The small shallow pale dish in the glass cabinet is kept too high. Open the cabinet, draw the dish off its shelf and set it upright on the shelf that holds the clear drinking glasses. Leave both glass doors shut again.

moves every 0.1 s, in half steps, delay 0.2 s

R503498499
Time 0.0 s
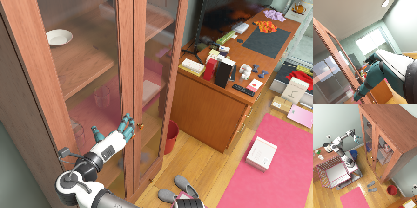C547 R472663380489526596593470519096t515488623i521606624m504606625r487607622e540668289

hold
Ri501500500r500489501
Ri502500500m501500500r500458494
Rm502500500r502436467
Rm502500500r503448447
Ri501500500r502476456
Rr501496478
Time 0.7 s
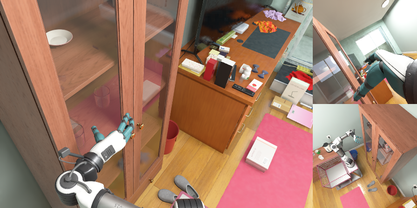C547 R472663380489526596593470519096t515488623i523605624m505606625r488565615e540668289

Rr500499493
Rt500501500i500499500m500499500r500500495
R512506500497496501500t500512501i500485501m500488500
R527518506491492500500i500485501
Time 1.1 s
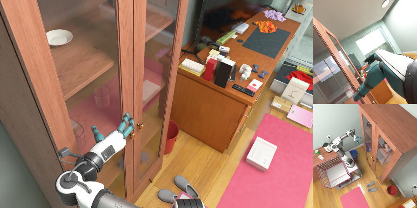C547 R472663380489526596593470519096t515488623i524605624m506606625r490540569e540668289

R548532513485484498500t500514501i500487500m500488500
R567548519479478497500t500512500i500490500m500488500
R581558523474474497500t500506500i500495500m500489500
R587564524471472498500t500506500i500495500m500495500
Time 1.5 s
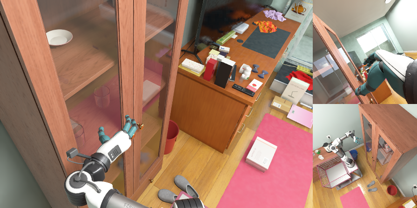C547 R478669382481533592591471529075t515502624i524589625m506593625r490540567e554668289

R590566523470472499500t500502500i500499500
R590564523471474502500t500510500i500495500m500497500r500500498
R591564526473474503500t500501500i500499500m500499500r500500499
R587564528473472503500t500509500i500495500m500494499r500500499
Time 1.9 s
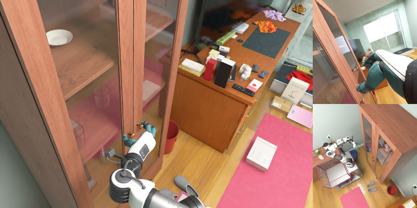C547 R495684387464551578582478552061t515508624i523584625m506586625r490540567e580675288

R581568536473472503500t500498500i500502500m500499500r500500501e612544533
R573570546473474503500t500498500e601538545
R562572558473474503500i500503500e582530553
R551572565473474503500m500501500e567518561
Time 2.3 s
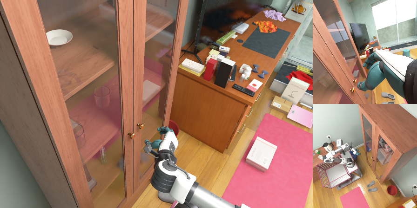C547 R512699394448563557570493571053t515514624i524581625m506582625r490540566e604684294

R543572575470476504500e551504572
R533570580470480504500e535490581
R522568583470482504500e518478590
R512570589470484504500e505466601
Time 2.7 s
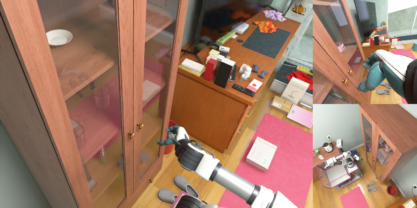C547 R522715408437571532555511583057t515511624i524583625m506583625r490540566e616686310

R500570590470488504500e487458609
R486568586472492500500e470452614
R474566584475494500500
R463566582476496498500
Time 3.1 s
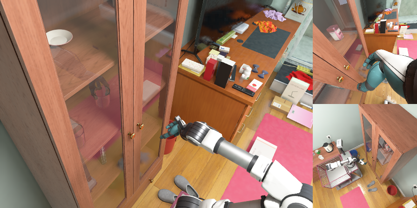C547 R523729423432573511545530584057t515511624i524583625m506583625r490540566e616680326

R457558572481500496500e423452608
R452554565484502496500e417458603
R458540550489504496500e428470579
R467526534493504496500
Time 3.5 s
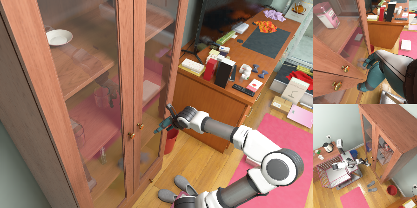C547 R515746442433574493542545579058t515511624i524583625m506583625r490540566e601668357

R480514519497502496500
R493504505
hold
hold
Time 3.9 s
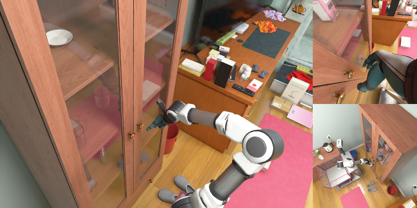C547 R509751448434575490544549576058t515511624i524583625m506583625r490540566e593666365

hold
hold
R500494496
R501494494
hold
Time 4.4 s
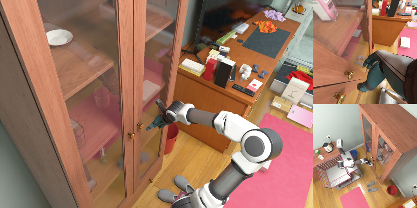C547 R509751448435575491544548576058t515511624i524583625m506583625r490540566e592665364

hold
hold
R486500501t500505500i500495500m500495500
R469506506
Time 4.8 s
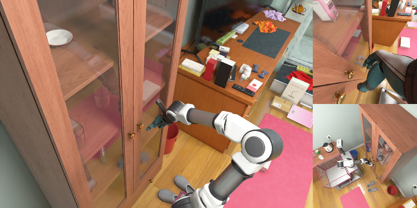C547 R509751448435575491544548576058t515511624i524583625m506583625r490540566e593665364

R458512509500500500500t500505500i500495500m500495500
R457514510t500504500i500495500m500495500
R460510510t500504500i500495500m500495500e463494530
R468508507t500504500i500495500m500495500
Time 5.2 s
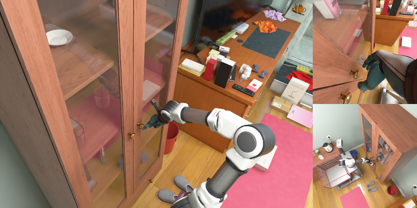C547 R501754450435575490544548576047t515516624i523578625m506577625r490540566e584663369

R485504503t500504500i500495500m500495500
R494498499t500504500i500495500m500495500
Rt500504500i500495500m500495500
Rt500505500i500495500m500495500
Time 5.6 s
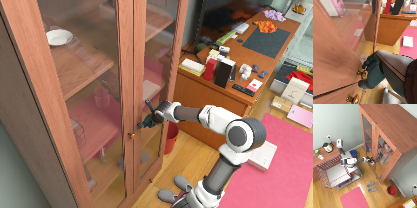C547 R497756452435575490544548575035t515520625i523571625m506571625r490540566e580662372

Rt500505500i500495500m501500500
Rt500505500i500495500
Rt500500499i500494500
Rt500499500i500494500
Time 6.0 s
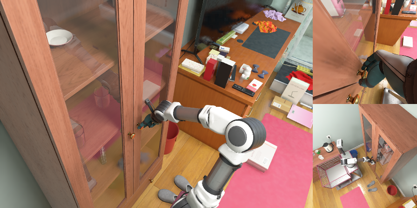C547 R497755452435575490544548576029t515524625i524566626m506570626r490540566e580662372

Ri500493500
R506496494500498500500i500492499
R513496489500496500500i499492499
R525496484500492500500i499491499
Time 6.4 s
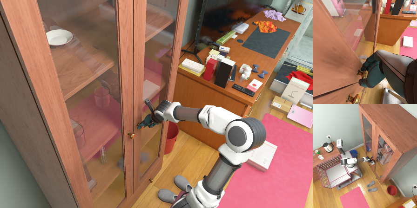C547 R497755452435575490544548576028t515523625i524562626m507571626r490540566e580662372

R535498478500488500500i499490499
R550498473500484500500t500503499i498492498m499498499
R562498468500480500500t501513497i496488496m499493498r500500498e592542487
R577498465498476499500t502523494i494483494m499489497r500500497e612558485
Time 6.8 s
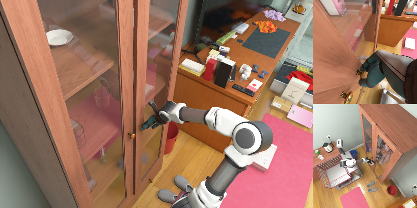C547 R503755449436575485537548579028t515523625i528562628m507570625r490540566e590666370

R590498466500472500500t503528492i495482493m500487496e623574482
R600498469500468500500t503527491r500500497e625588478
R602498474500468500500r500500497e616596478
R602498482500468500500i495485494
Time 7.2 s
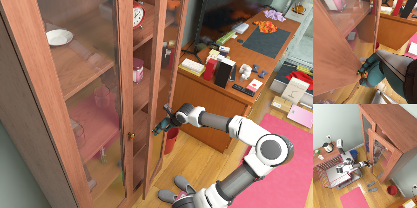C547 R521755442440575472521548585022t514526624i526558627m506568625r490540563e615681366

R605498488500466500500m499487495r500500497
R606498495500466500500t504524493i496487495m499488496e574594487
R606500500500468500500t504526491i496485494m500487495r500501497e561590493
R604500508500468500500m500487495r500501497e547578499
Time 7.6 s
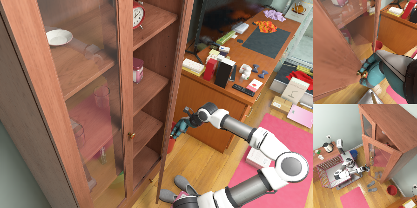C547 R541755439447575460502548588022t513526624i525558626m506569625r490541560e630695362

R602498514500468500500e535568508
R601498520500468500500i496486495r500501498e527560517
R602500527500468500500
R599500533500470500500e502516524
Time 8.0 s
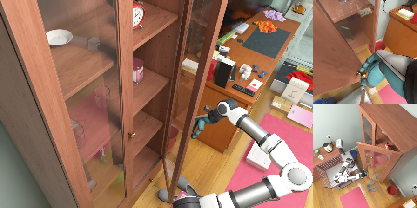C547 R566755442459575447479548585022t513526624i526557626m506569625r490542556e642716362

R598498539501470498500
R589498541501472498500
R585500545501472498500e486500549
R574500544501476498500e481490551
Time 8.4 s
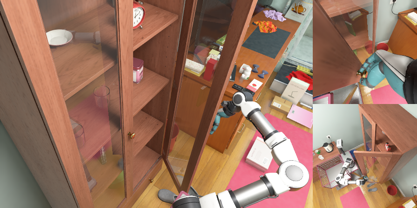C547 R586755450472575440460548578021t513527624i526558626m506569625r490542556e643720369

R558500540501480498500t506525492m500485495r500501500e477484545
R546500533500486500500e478486538
R531500522501490498500
R519500511501494498500
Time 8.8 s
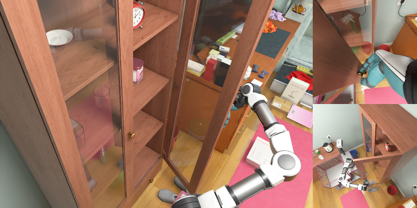C547 R599755458481575436449548572021t513527624i526557626m506569625r490543556e639718377

R510500503
hold
hold
hold
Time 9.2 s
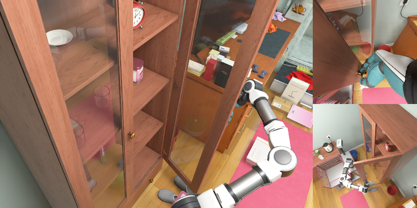C547 R602755461484575436446548569021t513527624i527558626m506569625r490543556e637718382

R500498496t503513497i497493498m500492497
R499496497t500501500i500499500m500499500
R501494498t500498500i500502500m500502500
R500494500t500496500i500504500m500504500
R498494499t501490500i499514499m500510500r500499502
Rt501487500i498525498m500515499r500498506
Rt502492500i499517498m500508499r500497507
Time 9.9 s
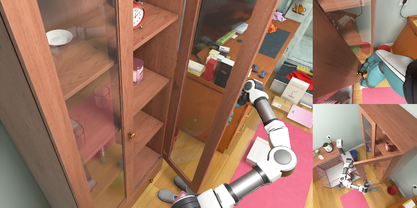C547 R602755461484575436447548570031t513522624i527563627m506575626r490543556e637717382

Rt501497500i498508499m500499499r500498507
R503494499t501496500i498504500m500499500
R514480508502500501500r500500503
R526462515504502500500
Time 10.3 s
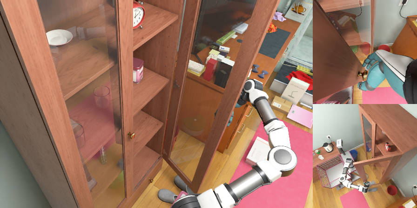C547 R602755461484575436447548570051t515514624i525580625m506581625r490540564e637717382

R545442502509504500500i500501500
R561426481512508502500
R563424453520510502500
R557428431522512501500
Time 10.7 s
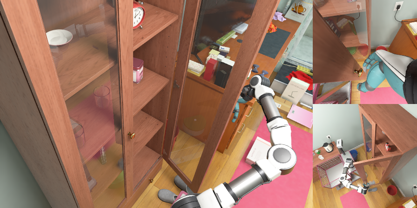C547 R609746463482578440448544573058t515511624i524584625m506583625r490540566e636715382

R543434412526512499500
R524438401529512498500e517482363
R499442396528512495500e509484354
R474448398528512495500e495484357
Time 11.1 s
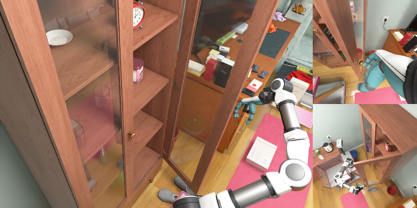C547 R619732449477587456455531584058t515511624i524583625m506583625r490540566e639709362

R449454412524510495500e485484375
R430454424520508497500e480486397
R413456442516502500500e480486429
R403458460511498504500
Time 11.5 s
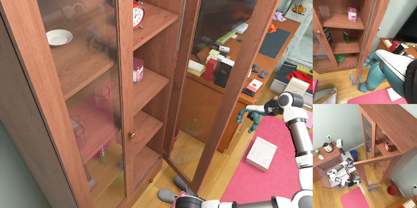C547 R610721428479595477464514592058t515510624i524583625m506583625r490540566e637705327

R399460480507496508500
R398460493501494510500
R397460504499490511500
R396460513498488512500e493476553
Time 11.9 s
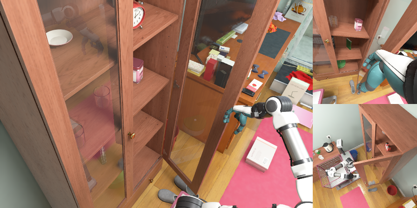C547 R589713424476595482461508592058t515510624i524583625m506583625r490540566e633700323

R399460521497488514500e495476566
R400462527494486515500e490474575
R399462528491486516500e484472581
R402462532490486517500e483476587
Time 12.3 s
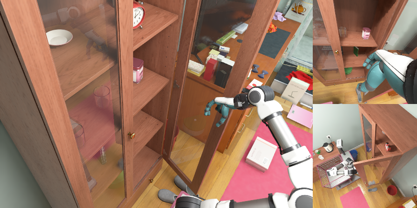C547 R567705428470592477452506588058t515510624i524583625m506583625r490540566e631694335

R403462535490486517500
R403462537490484517500
R403464537490484517500
R402464539490484517500e467490603
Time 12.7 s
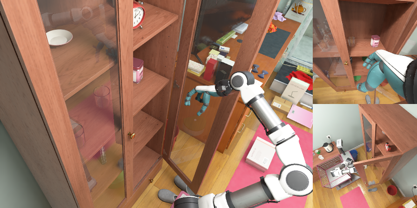C547 R546697436462586466442507581058t515510624i524583625m506583625r490540566e626688354

R403464537490484517500e463496603
R402464539488484516500e457498604
R402464539487484518500
R403464537487484518500
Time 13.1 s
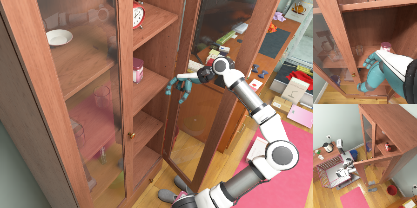C547 R525690445458578454432505573058t515510624i524583625m506583625r490540566e617686377

R401464538487484518500
R403466533488486516500
R406468528488486516500
R413472520489486515500
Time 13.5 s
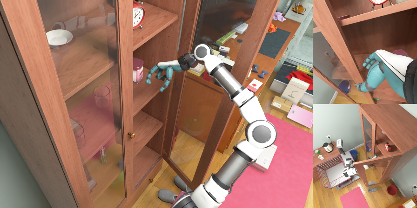C547 R504682453455568442423503564058t515510624i524583625m506583625r490540566e604687398

R433480506491490511500
R456486493496496507500
R481490489
hold
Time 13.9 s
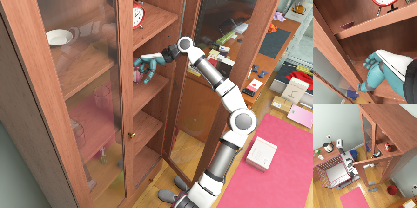C547 R489678455455560435418501557058t515510624i524583625m506583625r490540566e593689409

hold
hold
hold
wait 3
R495498488t500506500i500495500m500495500
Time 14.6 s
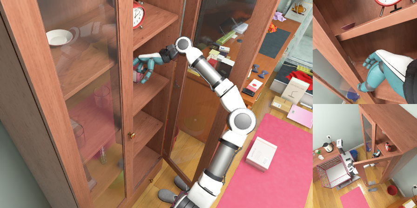C547 R488678455454560435418500558058t515510624i524583625m506583625r490540566e593689409

R488498477
R483496470i500495500m500495500
R482496467t500504500i500495500m500495500
R483496470t500504500i500495500m500495500
R485496473i500495500m500495500
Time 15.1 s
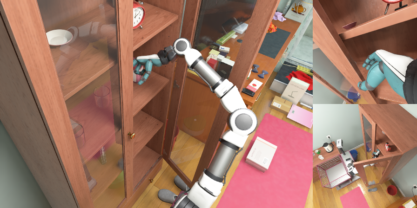C547 R486678451454560435418500558047t515516624i524578625m506578625r490540566e594687406

R488498480t500503500i500495500m500495500
R492498482t500503500i500495500m500495500
R495496488t500503500i500495500m500495500
R499494493t500503500i500495500m500495500
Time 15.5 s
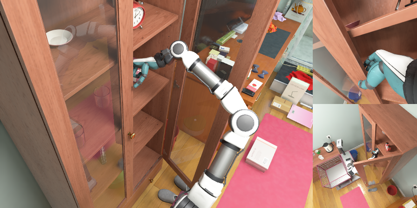C547 R483678446454560435418500558037t515520624i524572625m506572625r490540566e594686405

R508496491500502500500t500503500i500495500m500495500e511506497
R519498483500506500500t500504500i500495500m500495500
R533496475500510500500i500495500m500495500
R543496464500514500500t500501500i500498499m500498499
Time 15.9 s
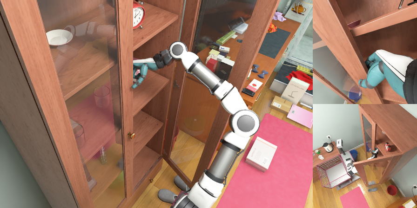C547 R483678445453560435419500559028t515523624i524566626m506566625r490540566e597686403

R557496452500520500500t500506498i499495498m500495497r500500498
R567496439500524500500t501513496i499492497m500492496r500500497
R573496427500528500500t501517495i498490497m499490496
R577498417500530500500t501512497i499492498r500500497e571500361
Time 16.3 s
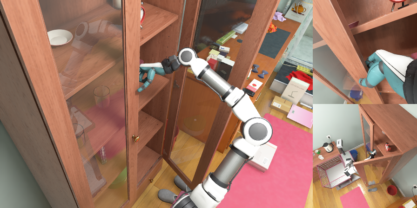C547 R492678437446560441427500568023t515528623i524565625m506566625r490540565e609684386

R574498413500532500500t501512497i499493498m499493498r500500497e563508354
R571498407500532500500i499492498m500493498e552512346
R561498404501532498500t501513496i499492498m500492498r500501497e536516346
R557498399499532497500i499491498
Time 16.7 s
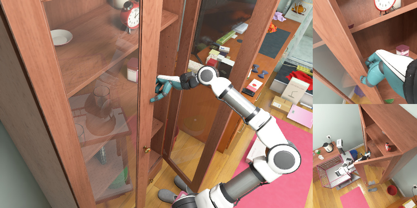C547 R505678423435560454442500581014t516533622i523561624m506561624r490540561e620684362

R550498399498530499500t501514496m500491497r500501497
R540498408500526500500
R530498423500522500500
R523498435500518500500t500515495r500501499
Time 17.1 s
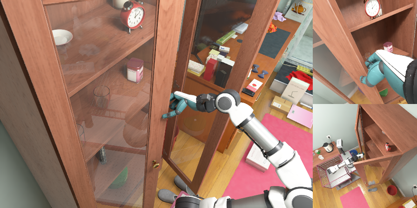C547 R518678401425560472465500594013t516532623i524560625m506560624r490541558e625690322

R515498453498512499500
R509498468498508499500
R505498482
hold
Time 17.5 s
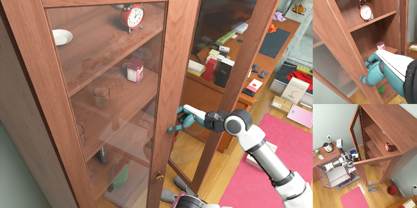C547 R522678390422560482477500597013t516532623i524560625m507560625r490542557e623695307

hold
R504498497t500512496i499494498m499494497r500501499
R505498498t500504499i500498499m500498499r500500499
R507498499t500499500i500501500m500501500r500499500
R511498501t500497500i500503500m500503500r500499501
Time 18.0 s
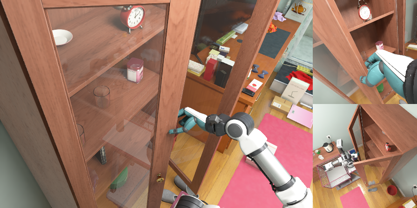C547 R522678389422560482478501598013t516532623i524560625m507560625r490543556e623695306

R519496504t499495500i500505500m500505500r500500501
R523496504t499493500i500508500m500508500r500499504
R528496504t499494501r500499505e513512505
R534498505t499497501r500498506e517516507
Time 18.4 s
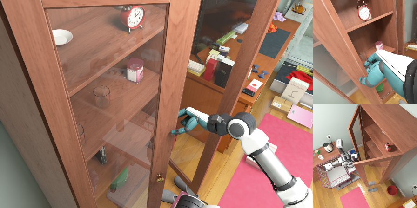C547 R525678390422560482478500598021t516528623i524564625m507564625r490542557e624696306

R546498512503496499500r500499506
R559498522506492497500
R568498538512482495500
R571496554517474494500r500500501
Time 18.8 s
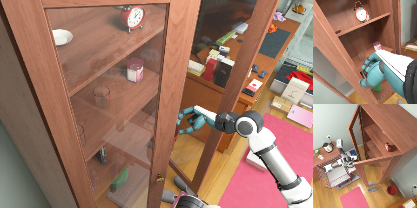C547 R532678392422560481477500597031t515523624i524570625m507570625r490540563e627699308

R560490566521470491500e543520611
R538484567523470488500
R518476570524470486500
R503468573524470486500
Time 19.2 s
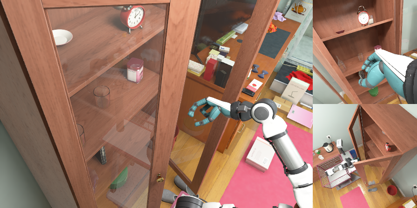C547 R547677404430567476458489590031t515523624i524570625m507570625r490540566e637704330

R487460573524472486500
R474454575525474484500
R461448577526474482500
R450444577526476482500e433448616
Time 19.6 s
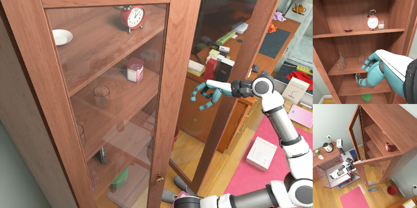C547 R547671421443578474438480576031t515523624i524570625m507570625r490540566e633697355

R441442572525478484500
R434440573527478485500
R429440566526480487500
R425442561526484487500
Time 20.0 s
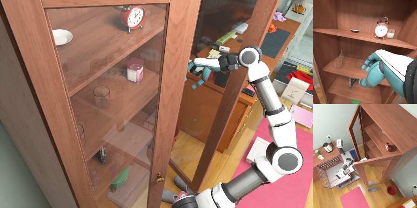C547 R539661436456588480425477562031t515523624i524570625m507570625r490540566e621689373

R419442555525486489500
R416444551524486490500
R410446546524486495500
R405448538522488498500
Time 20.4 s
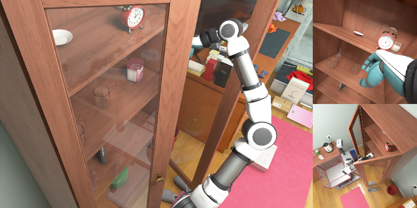C547 R521648452468594492414475545031t515523624i524570625m507570625r490540566e592676393

R400452527521492500500
R393456518520494505500
R393462506517494510500
R393466499515496513500
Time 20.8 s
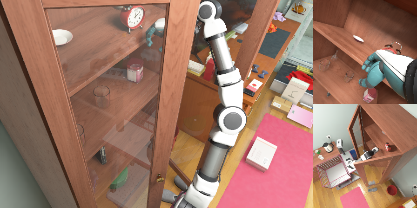C547 R504640460470595502411471535031t515523624i524570625m507570625r490540566e572673400

R391472489514498517500
R392478480513500519500
R393484474510500519500
R393486470509500521500
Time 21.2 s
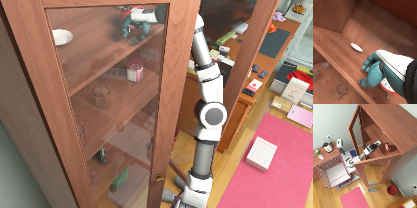C547 R478632461461591512413459527031t515524624i524570625m507570625r490540566e557671402

R405490474505502519500
R414494477504502518500e489504508
R424496480501502514500e482506511
R433496485501500510500e475504507
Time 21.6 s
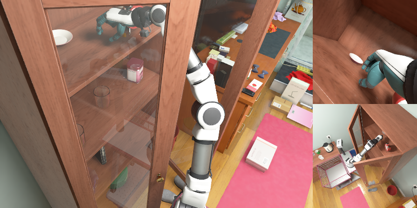C547 R456630457450585517419447525031t515524624i524570625m507570625r490540566e554671402

R445496487503500506500e470500504
R457496492
R475496495
R493496496499500502500
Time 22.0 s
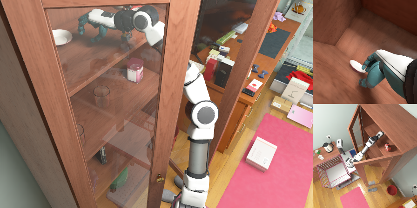C547 R442630455445581518423442525031t515524624i524570625m507570625r490540566e548671403

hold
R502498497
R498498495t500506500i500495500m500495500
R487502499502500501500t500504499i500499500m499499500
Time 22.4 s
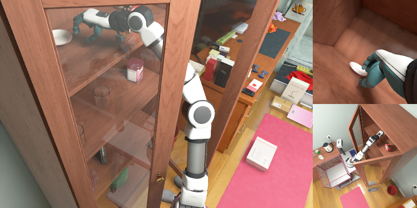C547 R440630455444581518423441525031t515524624i524570625m507570625r490540566e547671403

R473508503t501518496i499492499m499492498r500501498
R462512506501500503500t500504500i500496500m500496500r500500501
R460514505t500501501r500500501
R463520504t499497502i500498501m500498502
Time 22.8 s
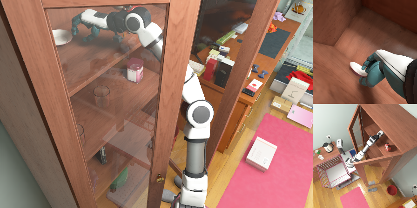C547 R437631455444581518423441525022t515530623i524567625m506567625r490540565e545672404

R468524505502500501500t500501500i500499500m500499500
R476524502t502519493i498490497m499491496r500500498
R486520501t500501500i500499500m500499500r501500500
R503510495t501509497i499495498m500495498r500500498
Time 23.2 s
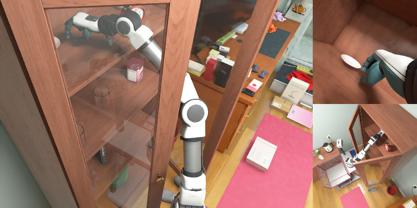C547 R428637458443580519424440525013t515533624i524562625m506562625r490540566e542674407

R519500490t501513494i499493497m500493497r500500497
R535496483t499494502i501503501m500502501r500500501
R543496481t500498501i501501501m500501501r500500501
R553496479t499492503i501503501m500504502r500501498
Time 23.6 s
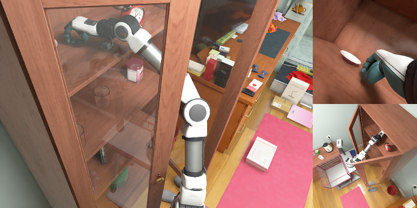C547 R430639457443580519424440525000t516546620i522555623m506554622r490540563e547673406

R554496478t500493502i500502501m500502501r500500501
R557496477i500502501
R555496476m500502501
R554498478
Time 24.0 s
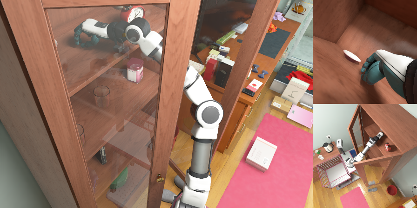C547 R440639453443580519424440525007t515537623i523559625m506559624r490540564e560672403

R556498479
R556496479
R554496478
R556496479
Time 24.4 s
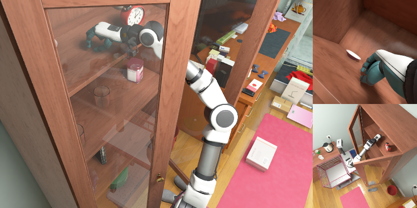C547 R452639450443580519424440525011t515534624i523560625m506560625r490540566e572672400

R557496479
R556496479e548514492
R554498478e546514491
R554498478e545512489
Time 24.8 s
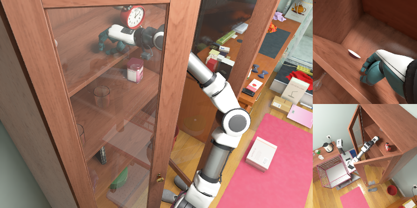C547 R462639446443580519424439525011t515534624i523560625m506560625r490540566e580673397

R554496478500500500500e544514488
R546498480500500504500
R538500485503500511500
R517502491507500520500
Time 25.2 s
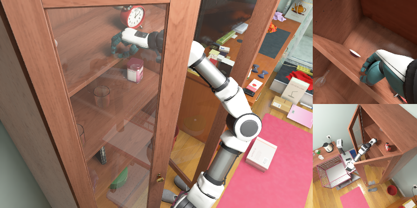C547 R475639442442579519425439525011t515534624i523560625m506560625r490540566e592677394

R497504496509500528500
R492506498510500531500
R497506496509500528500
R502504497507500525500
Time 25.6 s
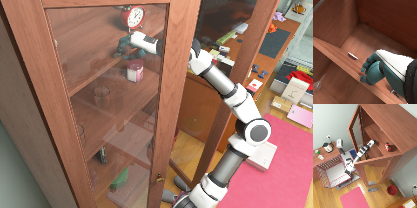C547 R477640441432570523434429522011t515534624i523560625m506560625r490540566e599681393

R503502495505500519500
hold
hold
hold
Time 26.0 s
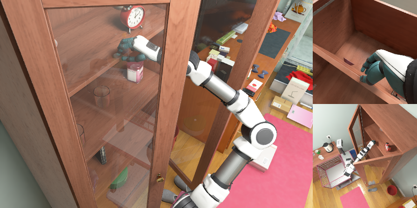C547 R476640441421556526447417518011t515534624i523560625m506560625r490540566e606686393

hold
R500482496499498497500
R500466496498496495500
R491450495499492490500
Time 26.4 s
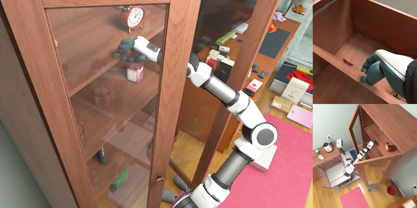C547 R477640441421555526448417518011t515534624i523560625m506560625r490540566e606686394

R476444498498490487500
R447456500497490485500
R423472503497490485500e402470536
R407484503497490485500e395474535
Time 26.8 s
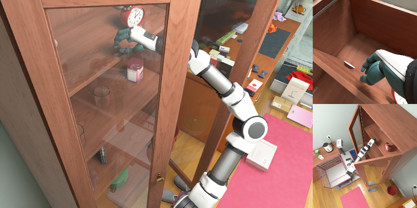C547 R471630442425563520439422515011t515534624i523560625m506560625r490540566e593682400

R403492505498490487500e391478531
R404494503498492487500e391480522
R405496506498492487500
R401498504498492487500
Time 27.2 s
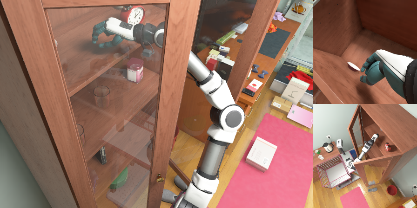C547 R451629443430571513430429512011t515534624i523560625m506560625r490540566e570677407

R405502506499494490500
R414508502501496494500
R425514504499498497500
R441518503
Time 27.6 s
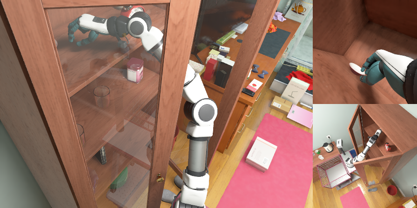C547 R432630445436576508424435509011t515534624i523560625m506560625r490540566e546675409

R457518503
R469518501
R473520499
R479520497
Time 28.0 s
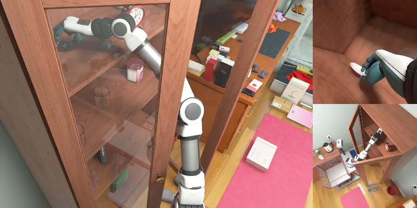C547 R421635446436577507424436510011t515534624i523560625m506560625r490540566e538677410

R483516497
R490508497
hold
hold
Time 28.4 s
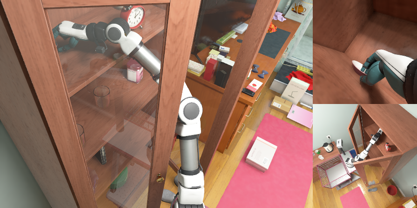C547 R417639447436576507424436510011t515534624i523560625m506560625r490540566e538678411

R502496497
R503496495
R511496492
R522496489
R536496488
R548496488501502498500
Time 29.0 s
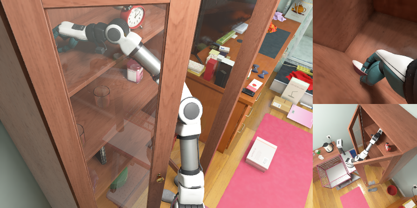C547 R418639446436576507424435510012t515534624i524560625m506560625r490540566e540678411

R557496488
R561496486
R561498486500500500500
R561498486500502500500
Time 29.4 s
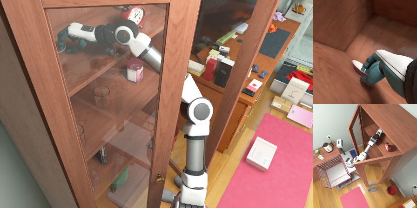C547 R429639445436577509424436510012t515534624i524560625m506560625r490540566e552676410

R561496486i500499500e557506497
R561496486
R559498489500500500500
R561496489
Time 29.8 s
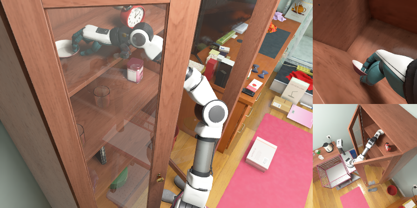C547 R440639443436576510424436511012t515534624i524560625m506560625r490540566e562677409

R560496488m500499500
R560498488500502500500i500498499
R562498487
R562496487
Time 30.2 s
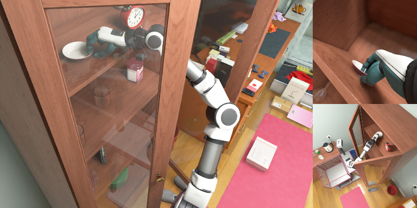C547 R452639441436576510425435511012t515534624i524560626m506560625r490540566e573678407

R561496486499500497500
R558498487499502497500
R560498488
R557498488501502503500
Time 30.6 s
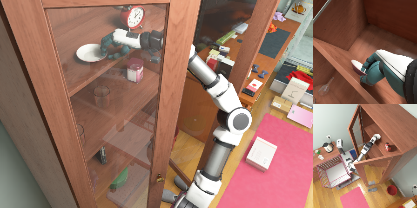C547 R465639439436576510425435512011t515534624i524559625m506560625r490540566e584680404

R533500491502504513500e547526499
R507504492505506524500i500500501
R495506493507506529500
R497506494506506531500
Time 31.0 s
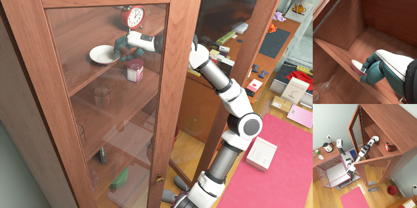C547 R475639438432572513429431514011t515534624i524559625m506560625r490540566e596685401

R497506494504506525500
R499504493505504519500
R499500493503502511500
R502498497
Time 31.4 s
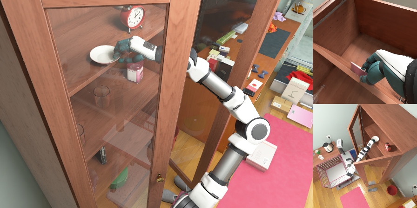C547 R474640438421558519443419514011t515533624i524559626m506560625r490540566e603688400

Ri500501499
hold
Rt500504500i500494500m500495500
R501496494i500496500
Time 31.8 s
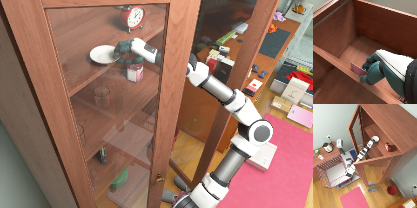C547 R474641437419554520447416513011t515533624i524559625m506560625r490540566e605689399

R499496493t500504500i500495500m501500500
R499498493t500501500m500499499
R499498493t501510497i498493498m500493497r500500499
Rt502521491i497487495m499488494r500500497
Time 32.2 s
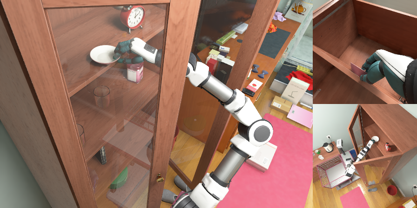C547 R473640437419554520447416513006t515537624i524557626m507558626r490540566e605689398

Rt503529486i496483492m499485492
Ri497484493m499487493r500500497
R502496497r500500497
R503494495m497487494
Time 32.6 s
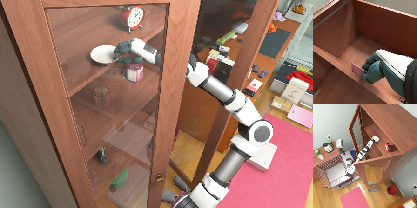C547 R473640437418554520447416513000t516540623i523555625m508555624r490540563e605689398

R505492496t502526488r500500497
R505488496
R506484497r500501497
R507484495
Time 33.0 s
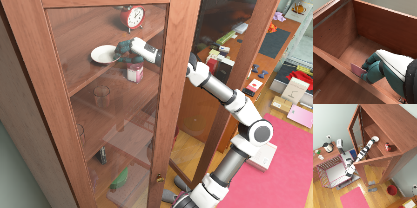C547 R474639437418554520448416513000t515540623i525554625m505555625r490540560e605689398

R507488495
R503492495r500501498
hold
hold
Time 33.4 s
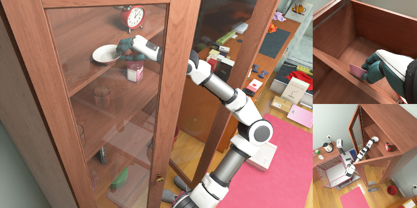C547 R475637437419554520447416513000t515540623i525553625m505555625r490541558e605688398

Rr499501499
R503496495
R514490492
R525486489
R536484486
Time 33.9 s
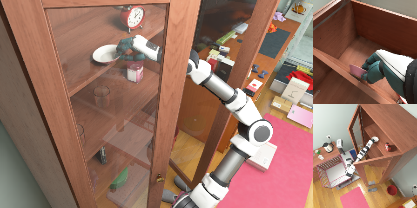C547 R476637436419554520447416513000t515540623i525553625m505555625r489543556e605688398

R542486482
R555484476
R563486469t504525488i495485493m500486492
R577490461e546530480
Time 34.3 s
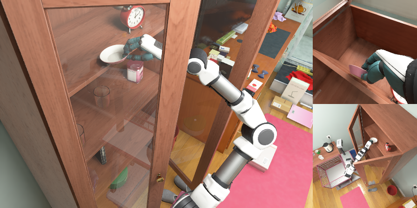C547 R485634433419554520447416513000t515540623i525553625m505555625r489543556e610691395

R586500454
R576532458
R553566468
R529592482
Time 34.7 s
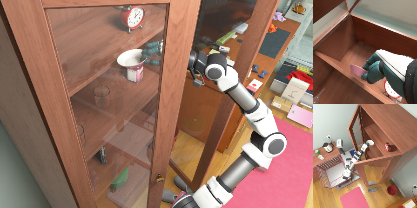C547 R499635426419554521448416513000t514541623i522554625m504555625r489543556e618695391

R510602494
R494604503e534558505
R485604506
R476600510
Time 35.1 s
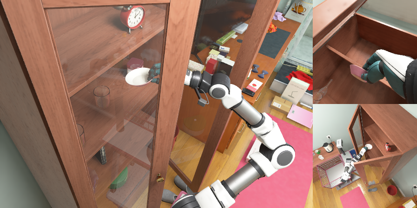C547 R504658424419554521447416513000t514541623i522554625m504555625r489543556e632711386

R468596512
R457594515
R451588518
R441582520
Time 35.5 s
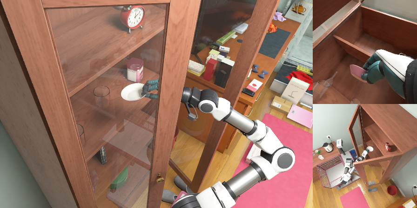C547 R497679428419554520447416513000t514541623i522555625m504555625r489543556e634717387

R434578520
R429572520500502500500
R428572517500504500500t503524489i498483492m501486492
R430574514
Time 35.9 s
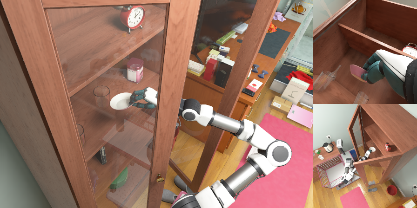C547 R483697433419554520447416514000t514541623i522555625m504555625r489543556e629710391

R431574512502504501500
R434582511500506500500
R441586508
R453582506501504498500
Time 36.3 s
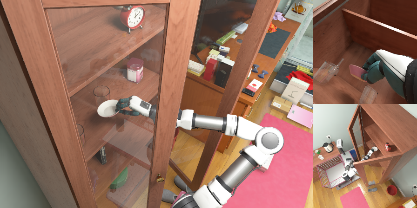C547 R470712436419554522448416515000t514541623i523554625m505555625r489543556e619699393

R460582505
R476568502e451492539
R487556502500502500500e467502534
R494540499e482508524
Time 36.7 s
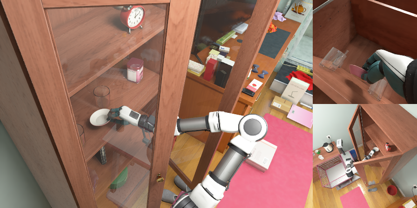C547 R460731438420555524448416516000t514541623i523554625m505555625r489543556e602690403

R499526497e492510518
R500516496
R500512496
R499506497
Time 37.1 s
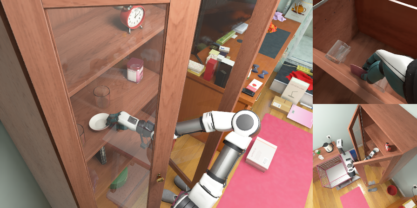C547 R459738439420555524448416516000t514540623i523554625m505555624r489543556e599691407

hold
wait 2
R499496497t501513495i499492497m500493497
R499492497t499500500i500499500m500499500
R502486497t500498500i500502500m500502500
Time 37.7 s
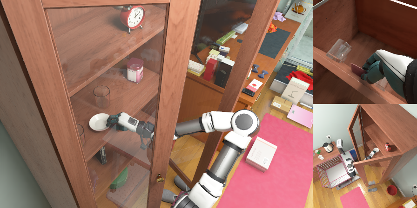C547 R459739439420554525448416516000t514540623i523554625m505554624r489543556e599692407

R506482494t500497500i500504500m500504500
R513480493t501491500i500513500m500511500r500499502
R518478492t501475500i500525500m500524500r500499505
R525474489t501468499i500523500m501524500r501499505
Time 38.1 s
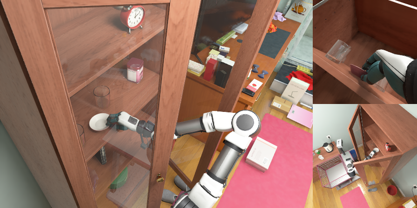C547 R460737438420555524448416516006t514536624i523556625m505557625r489543556e601691405

R533470486t501470498i500517500r501499505
R546464487498500499500t500490500r501499505
R560454488492502498500t500503501m500502501r500499505
R576448492484506496500
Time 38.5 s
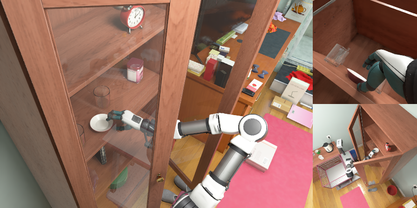C547 R464733437420555524448416516059t515506624i523580625m506581625r490541561e606691400

R586444493477508492500t500506501
R590444495471510491500
R590446495467512489500t500501500
R585452492466512490500
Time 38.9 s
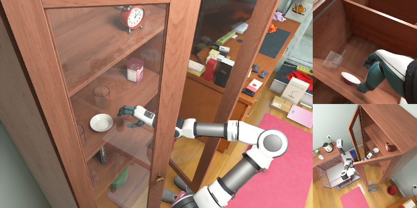C547 R480723435423560521445421527059t515509625i523583625m506583626r490540566e622696385

R586454489465512492500
R585456484465512492500
R586456477465512492500
R588456469466514495500
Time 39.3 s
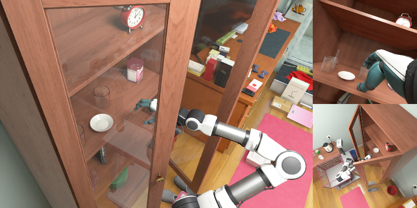C547 R499714434429569512444434550058t515510625i523583625m506583626r490540566e634704369

R590456463466516499500
R587458455466516499500e517514413
R586458450468516500500e511514412
R585456442467518502500e506512407
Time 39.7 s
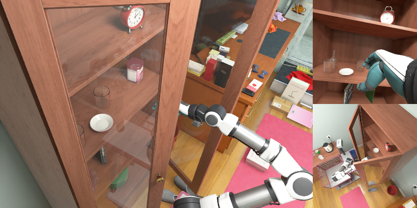C547 R519704427432573500450453573058t515510625i523583625m506583626r490540566e640708347

R576458437468518505500
R565458433467516506500
R555458430467516506500
R534460427467516509500
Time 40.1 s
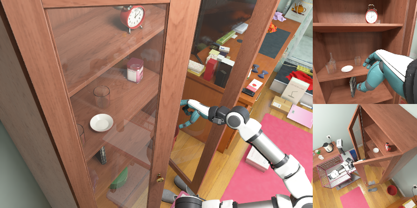C547 R536696414429570492461471588058t515510625i523583625m506583626r490540566e640710327

R512464426469516510500
R485468432472512509500
R465472439475510509500e472478457
R459482459483506506500
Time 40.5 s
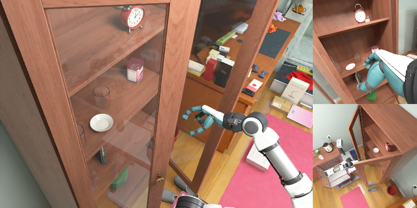C547 R541688399423562485474491596058t515510625i523583625m506583626r490540566e634708310

R465492476
R479496488
hold
hold
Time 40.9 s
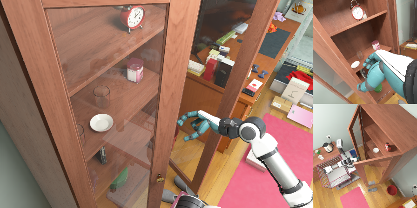C547 R534685392420558482478500598058t515510625i523583625m506583626r490540566e631705307

hold
R491498492t500505500i500495500m500495500
R478498490
R469498490i500495500m500494500
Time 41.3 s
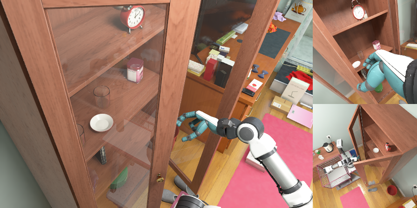C547 R533685392420558482478500597057t515511625i523583626m506582626r490540566e631705307

R467496489t500504500i500495500m500494500
R469496490t500504500i500495500m500494500
R472498489t500504500i500495500m500494500
R480498491t500504500i500495500m500494500
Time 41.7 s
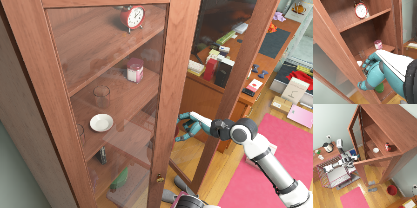C547 R527685390420558482477500597045t515516625i523577626m506576626r490540566e629702306

R486498492t500504500i500495500m500494500
R491496495499500502500t500505500i500495500m500494500
R497496498t500505500i500495500m500494500
R499496506500498500500t500505500i500494500m500494500
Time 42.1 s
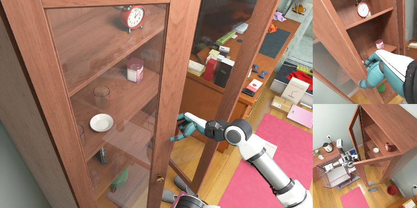C547 R522685389420557482478500597032t515521625i523570626m506567626r490540566e627700306

R496498516500494500500t500505500i500494500m500494500
R491498529500490500500t500505500i500494500m500494500
R484498544500486500500t500502500i500494500m500494500
R478498559500482500500t500501499i500494499m500494499
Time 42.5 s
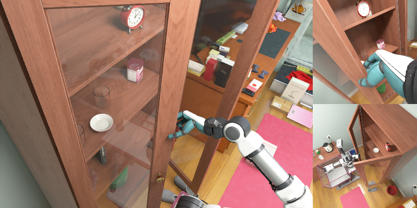C547 R522685392421557479475500597023t515524625i523563626m506561626r490540566e627699309

R471498571500478500500i500494499m500494499e508474624
R460498583502472501500i500495500m500499499
R452498590502470501500
R444498592500468500500i500496500
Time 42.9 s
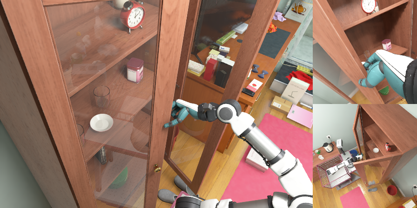C547 R516685408426557465458500591017t515523625i524556625m506554625r490540566e629692337

R438498587500470500500t500506500i500499500m500499500
R432498584502470501500t500512498i499495498m500495498r500500498e451494656
R428496579502470501500t501521495i498493497m500492497r500500497e441502655
R428496572502470501500t502522494i498491496m500491496
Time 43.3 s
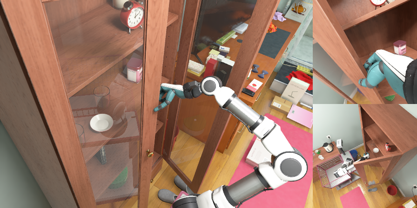C547 R505685424434557451440501580016t515524625i524554626m506555625r490540566e624689363

R433496559500474500500t502522493i497488495m499489495r500500497
R439496548500478500500r500500497
R447496537502482501500i498489496
R461498524502486501500t502521494r500500497
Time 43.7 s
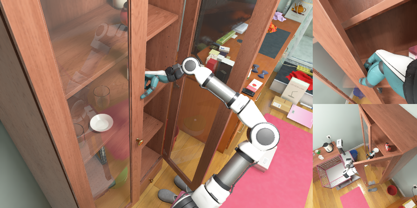C547 R489685440448557437424501564012t515527624i523554625m506554625r490540561e607689397

R472498517500490500500
R479498509500492500500
R484498505500494500500r500501498
R491498500
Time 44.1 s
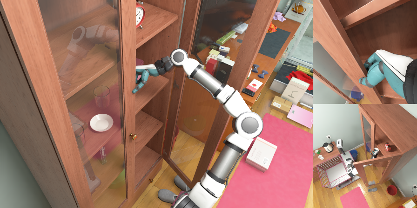C547 R482685446453558433418500557012t515527624i525554626m506554625r490540559e598691407

hold
Rr500501499
hold
Rt502517496i497492497m500492497
R503496495t500506499i499497499m500497499
R506496497t500499500i500501500m500501500r500499501
R508498498t500497500i501503500m499503500
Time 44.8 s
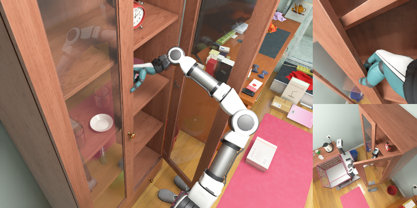C547 R481685447454558432417500556013t515526625i524554626m506554626r490542556e596691409

R511498501t500495500i500505500m499505500
R515496506t500485499i502523499m500522499r500499504
R518496513t500488500i500525499m500524499r500499506
R520496518t500495499i499518499m501517499
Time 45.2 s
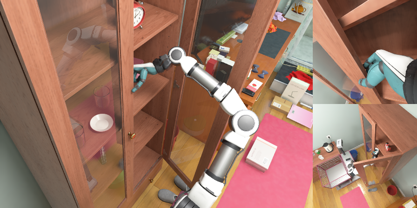C547 R483685448454558432417500556027t515520625i525562626m505562626r490541558e597692409

R523496520t500501500i498505500m501506500r500500505
R539498513502502497500
R559500501505504491500
R581502483510508487500t500501500r500500501e546490450
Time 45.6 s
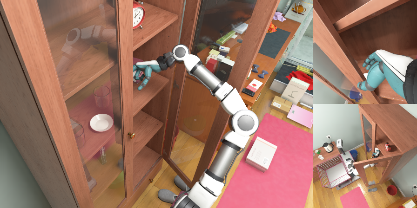C547 R488685452454558433418501557050t515514624i524579625m506579625r490540565e598693409

R593504470512510484500e555484430
R603504459512512479500e557480415
R605504456513512477500
R603506455513512477500
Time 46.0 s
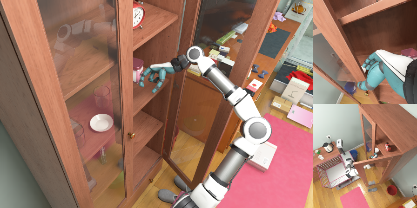C547 R507687447457568441423506563048t515515624i524579626m507579625r490540566e609690395

R601506456512510479500
R604506453510510478500
R603508455510510478500e536500415
R603508455510510478500e533504420
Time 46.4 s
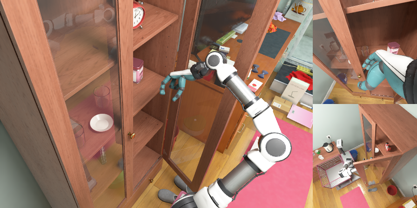C547 R529689439463579450430511570048t515515624i524578626m507579625r490540566e618686374

R601508458509510480500
R601510458509510480500
R603510459509510480500
R604510462508510482500e521516434
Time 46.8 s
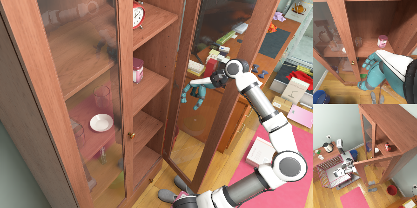C547 R551692431472587459438516577048t515515624i524578626m507579625r490540566e625688356

R605512465508510482500e523520439
R606514470505508482500
R606516475504508484500
R608518483503508486500
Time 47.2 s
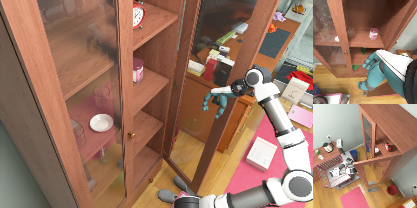C547 R573696424480592465446519582048t515515624i524578626m507579625r490540566e629691343

R608520492501506487500e517522478
R605524504499506490500e517524498
R601528516497504494500e518524513
R594534532492502498500e519524536
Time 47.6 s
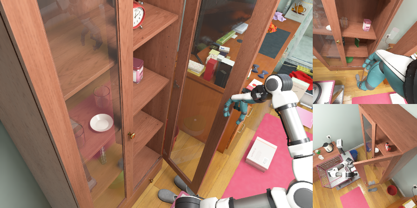C547 R596701423486593467453523585048t515515624i524578626m507579625r490540566e633696337

R586540551488500500500e517524560
R572550568486498504500e516526582
R551554577484498507500e512530596
R529562583482496508500
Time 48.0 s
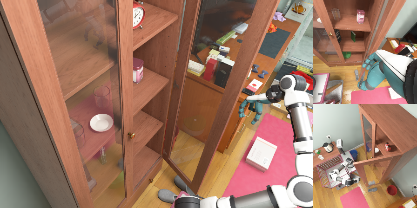C547 R615710433485590460453529583048t515515624i524578626m507579625r490540566e636702348

R509566583482496508500
R488572578484496505500e487514589
R475576573485496503500e483512580
R463578562487496499500
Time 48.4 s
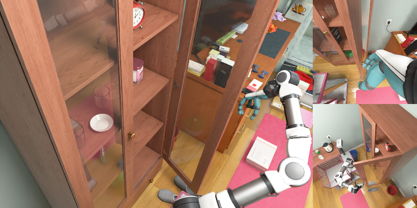C547 R618724450481583448449537577048t515515624i524578626m507579625r490540566e637708368

R455582555487496499500
R452578540489498499500
R455572523492498498500
R466556508495498497500
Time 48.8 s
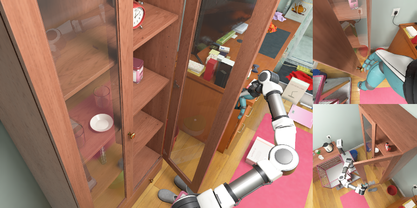C547 R609741462482577439447545572048t515515624i524578626m507579625r490540566e635713382

R476542498
R483534490
R488526484500502500500
R493514487
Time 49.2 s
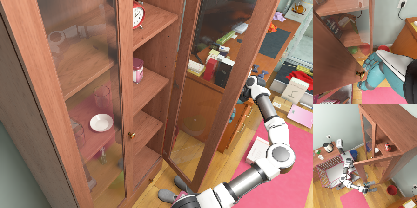C547 R604751463484575436446548570048t515515624i524578626m507579625r490540566e635716384

R499502493500500500500
hold
hold
R502500497t500505500i500495500m500495500
R502502497
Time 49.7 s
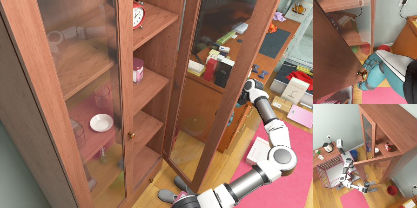C547 R603754461484575436447548570048t515515624i524578626m507579625r490540566e637717382

R502502497i500495500m500495500
R502500497t500504500i500494500m500495500
R503500495i500494500m500495500
Rt500503500i500494500m500495500
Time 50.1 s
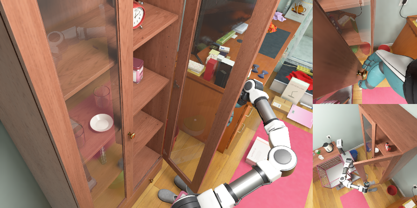C547 R603755461484575436447548570039t515520624i524573626m507574625r490540566e637717382

R502498497t500504500i500494500m499500500
Ri500499500m500501500
Rt499504500
Rt499504500
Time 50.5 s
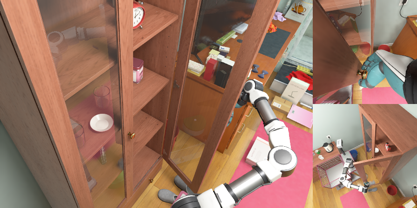C547 R603755461484575436447548570030t516525624i524567626m506572626r490540566e637717381

Rt500504500
Rt500503499i499496499m500497499
Rt501509497i499493498m500494498r500500498
Rt501515496i499490498m499491498r500500497
R499498497m499492498
Rt502515496m500492498r500500497
Rt502518495m500491497r500500497
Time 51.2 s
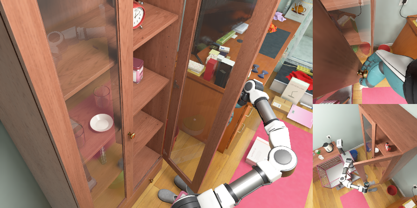C547 R603755461484575436447548570026t515527624i524565625m506571625r490540564e637717381

Rt503520494m500490497
Rt503522493i499494498m500489496r500500497
hold
R494498494r500501497
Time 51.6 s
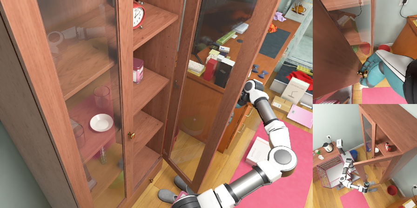C547 R603755461484575436447548570024t514528624i524562625m506571625r490540560e637717381

R486498488500504500500
R476498477500510500500
R463498468500514500500i499496499r500501499
R447498459502518501500e510486453
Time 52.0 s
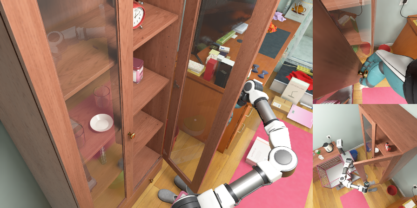C547 R602755460484575436447548570023t514528624i524561624m506571625r490541558e637717381

R433498451502524501500e509480443
R421496449500528500500t503521494r500501499e502468439
R409496446500530500500t503522493e492458441
R403498452502532501500e486454447
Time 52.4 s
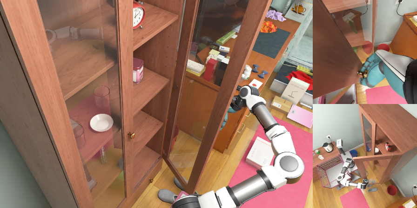C547 R589756451474575439458548577023t515528624i524561624m506570625r490542557e639711367

R398498457502534501500e478450453
R396496465500534500500
R395496471500534500500
R391496478501536503500
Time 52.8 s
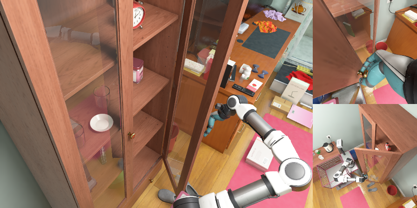C547 R569756442462575446477549584023t515527624i524561624m506570625r490543556e634700358

R390498484502536501500
R394496493502534501500e432426503
R391496498502534501500e419424510
R393496506502536501500e404420515
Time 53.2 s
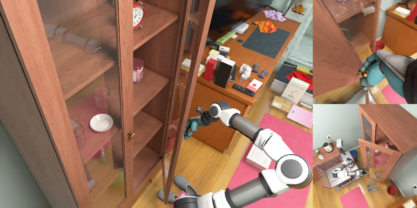C547 R545756438450575457498549587023t516527624i524560624m506570625r490543556e622684356

R395496512500536500500
R395496519502536501500
R398496526502534501500
R411496528502532501500
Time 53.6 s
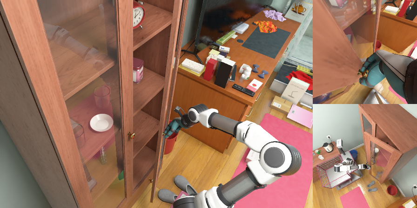C547 R522756441441575470519549585023t516527624i524560624m506570625r490543556e599668359

R423496528502528501500t501523492i499498499
R442496525500522500500e410474514
R459496520500518500500e434484511
R471496516500514500500
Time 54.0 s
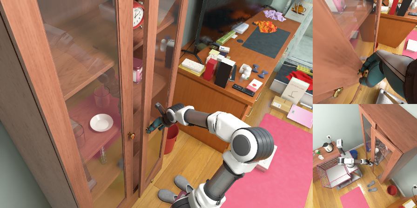C547 R504756447436575484536549580023t516528624i524561624m506570625r490543556e575659363

R479498513500512500500t500521493i499496499
R482498511500510500500
R485496510501508498500
R490496506501506498500
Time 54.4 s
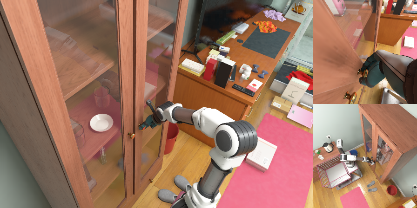C547 R497756451434575489543549576023t516528624i524561624m507570625r490543556e568657364

hold
R497498501502502501500
hold
Ri500498500
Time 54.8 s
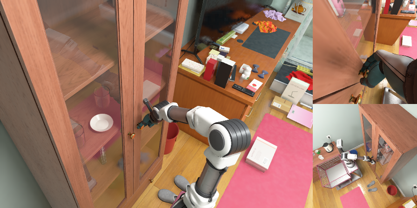C547 R495755452435575491546549574023t513528624i523560624m506570625r490543556e563656365

R500496500t502511498i500499500m500495499
Rt501500500i500500499m500499500
R502494501t500498500i500502500m500502500
Rt500496500i500505500m500504500
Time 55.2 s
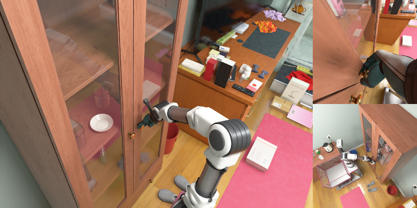C547 R495755452434575492546549574024t512527624i523560625m506571625r490543556e563656365

R503492499t501490500i500516501m500511500r500499502
R504492497t502476499i501529501m500522500r500499505
R505492496t502476500i501539499m500521500r500499506
R506492497t502483500i500536496m500512500r500499505
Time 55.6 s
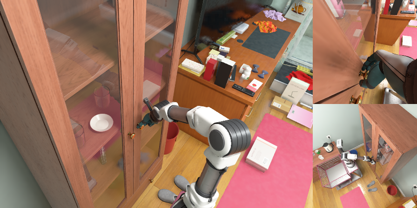C547 R496755453434575492546548574047t513516624i523573625m506582625r490542558e564656364

R512492495t501494500i500521496r500499505
R520490488i500498501r500499504
R534486480i501489503
R549480475501500498500i501489503
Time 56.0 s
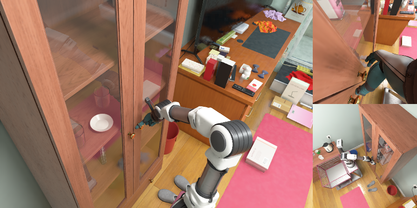C547 R498754452434575492546548574086t515499624i523606622m506594625r490541564e565656362

R562468475500500491500i500494501e546504455
R569450479502500480500e545506452
R569436488504500472500e531504453
R559432497504500468500
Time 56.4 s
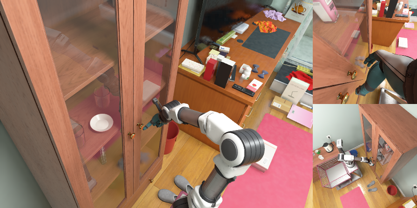C547 R510747448440579493550544575080t515500624i524595625m506594625r490541566e574657353

R551434503502500467500
R539444504502500471500
R530456503501500478500
R522466501503498483500
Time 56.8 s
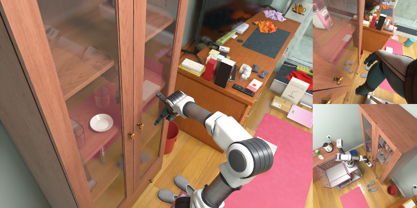C547 R521736448456590495557532575080t515500624i524595625m506594625r490541566e575657347

R514478499501498489500
hold
hold
hold
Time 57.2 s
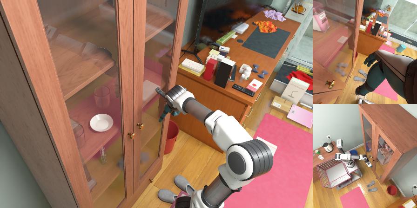C547 R526731449466594496560525576080t515500624i524595625m506594625r490541566e574656346

hold
hold
hold
hold
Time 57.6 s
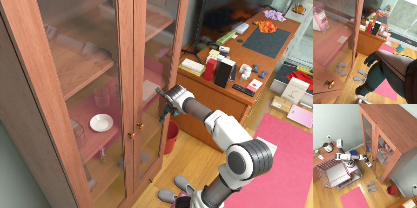C547 R526731449466594495560525576080t515500624i524595625m506594625r490541566e574656346

hold
hold
hold
hold
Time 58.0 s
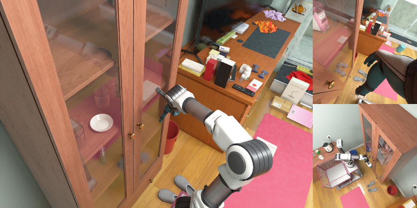C547 R526731449466594495560525576080t515500624i524595625m506594625r490541566e574656346

done
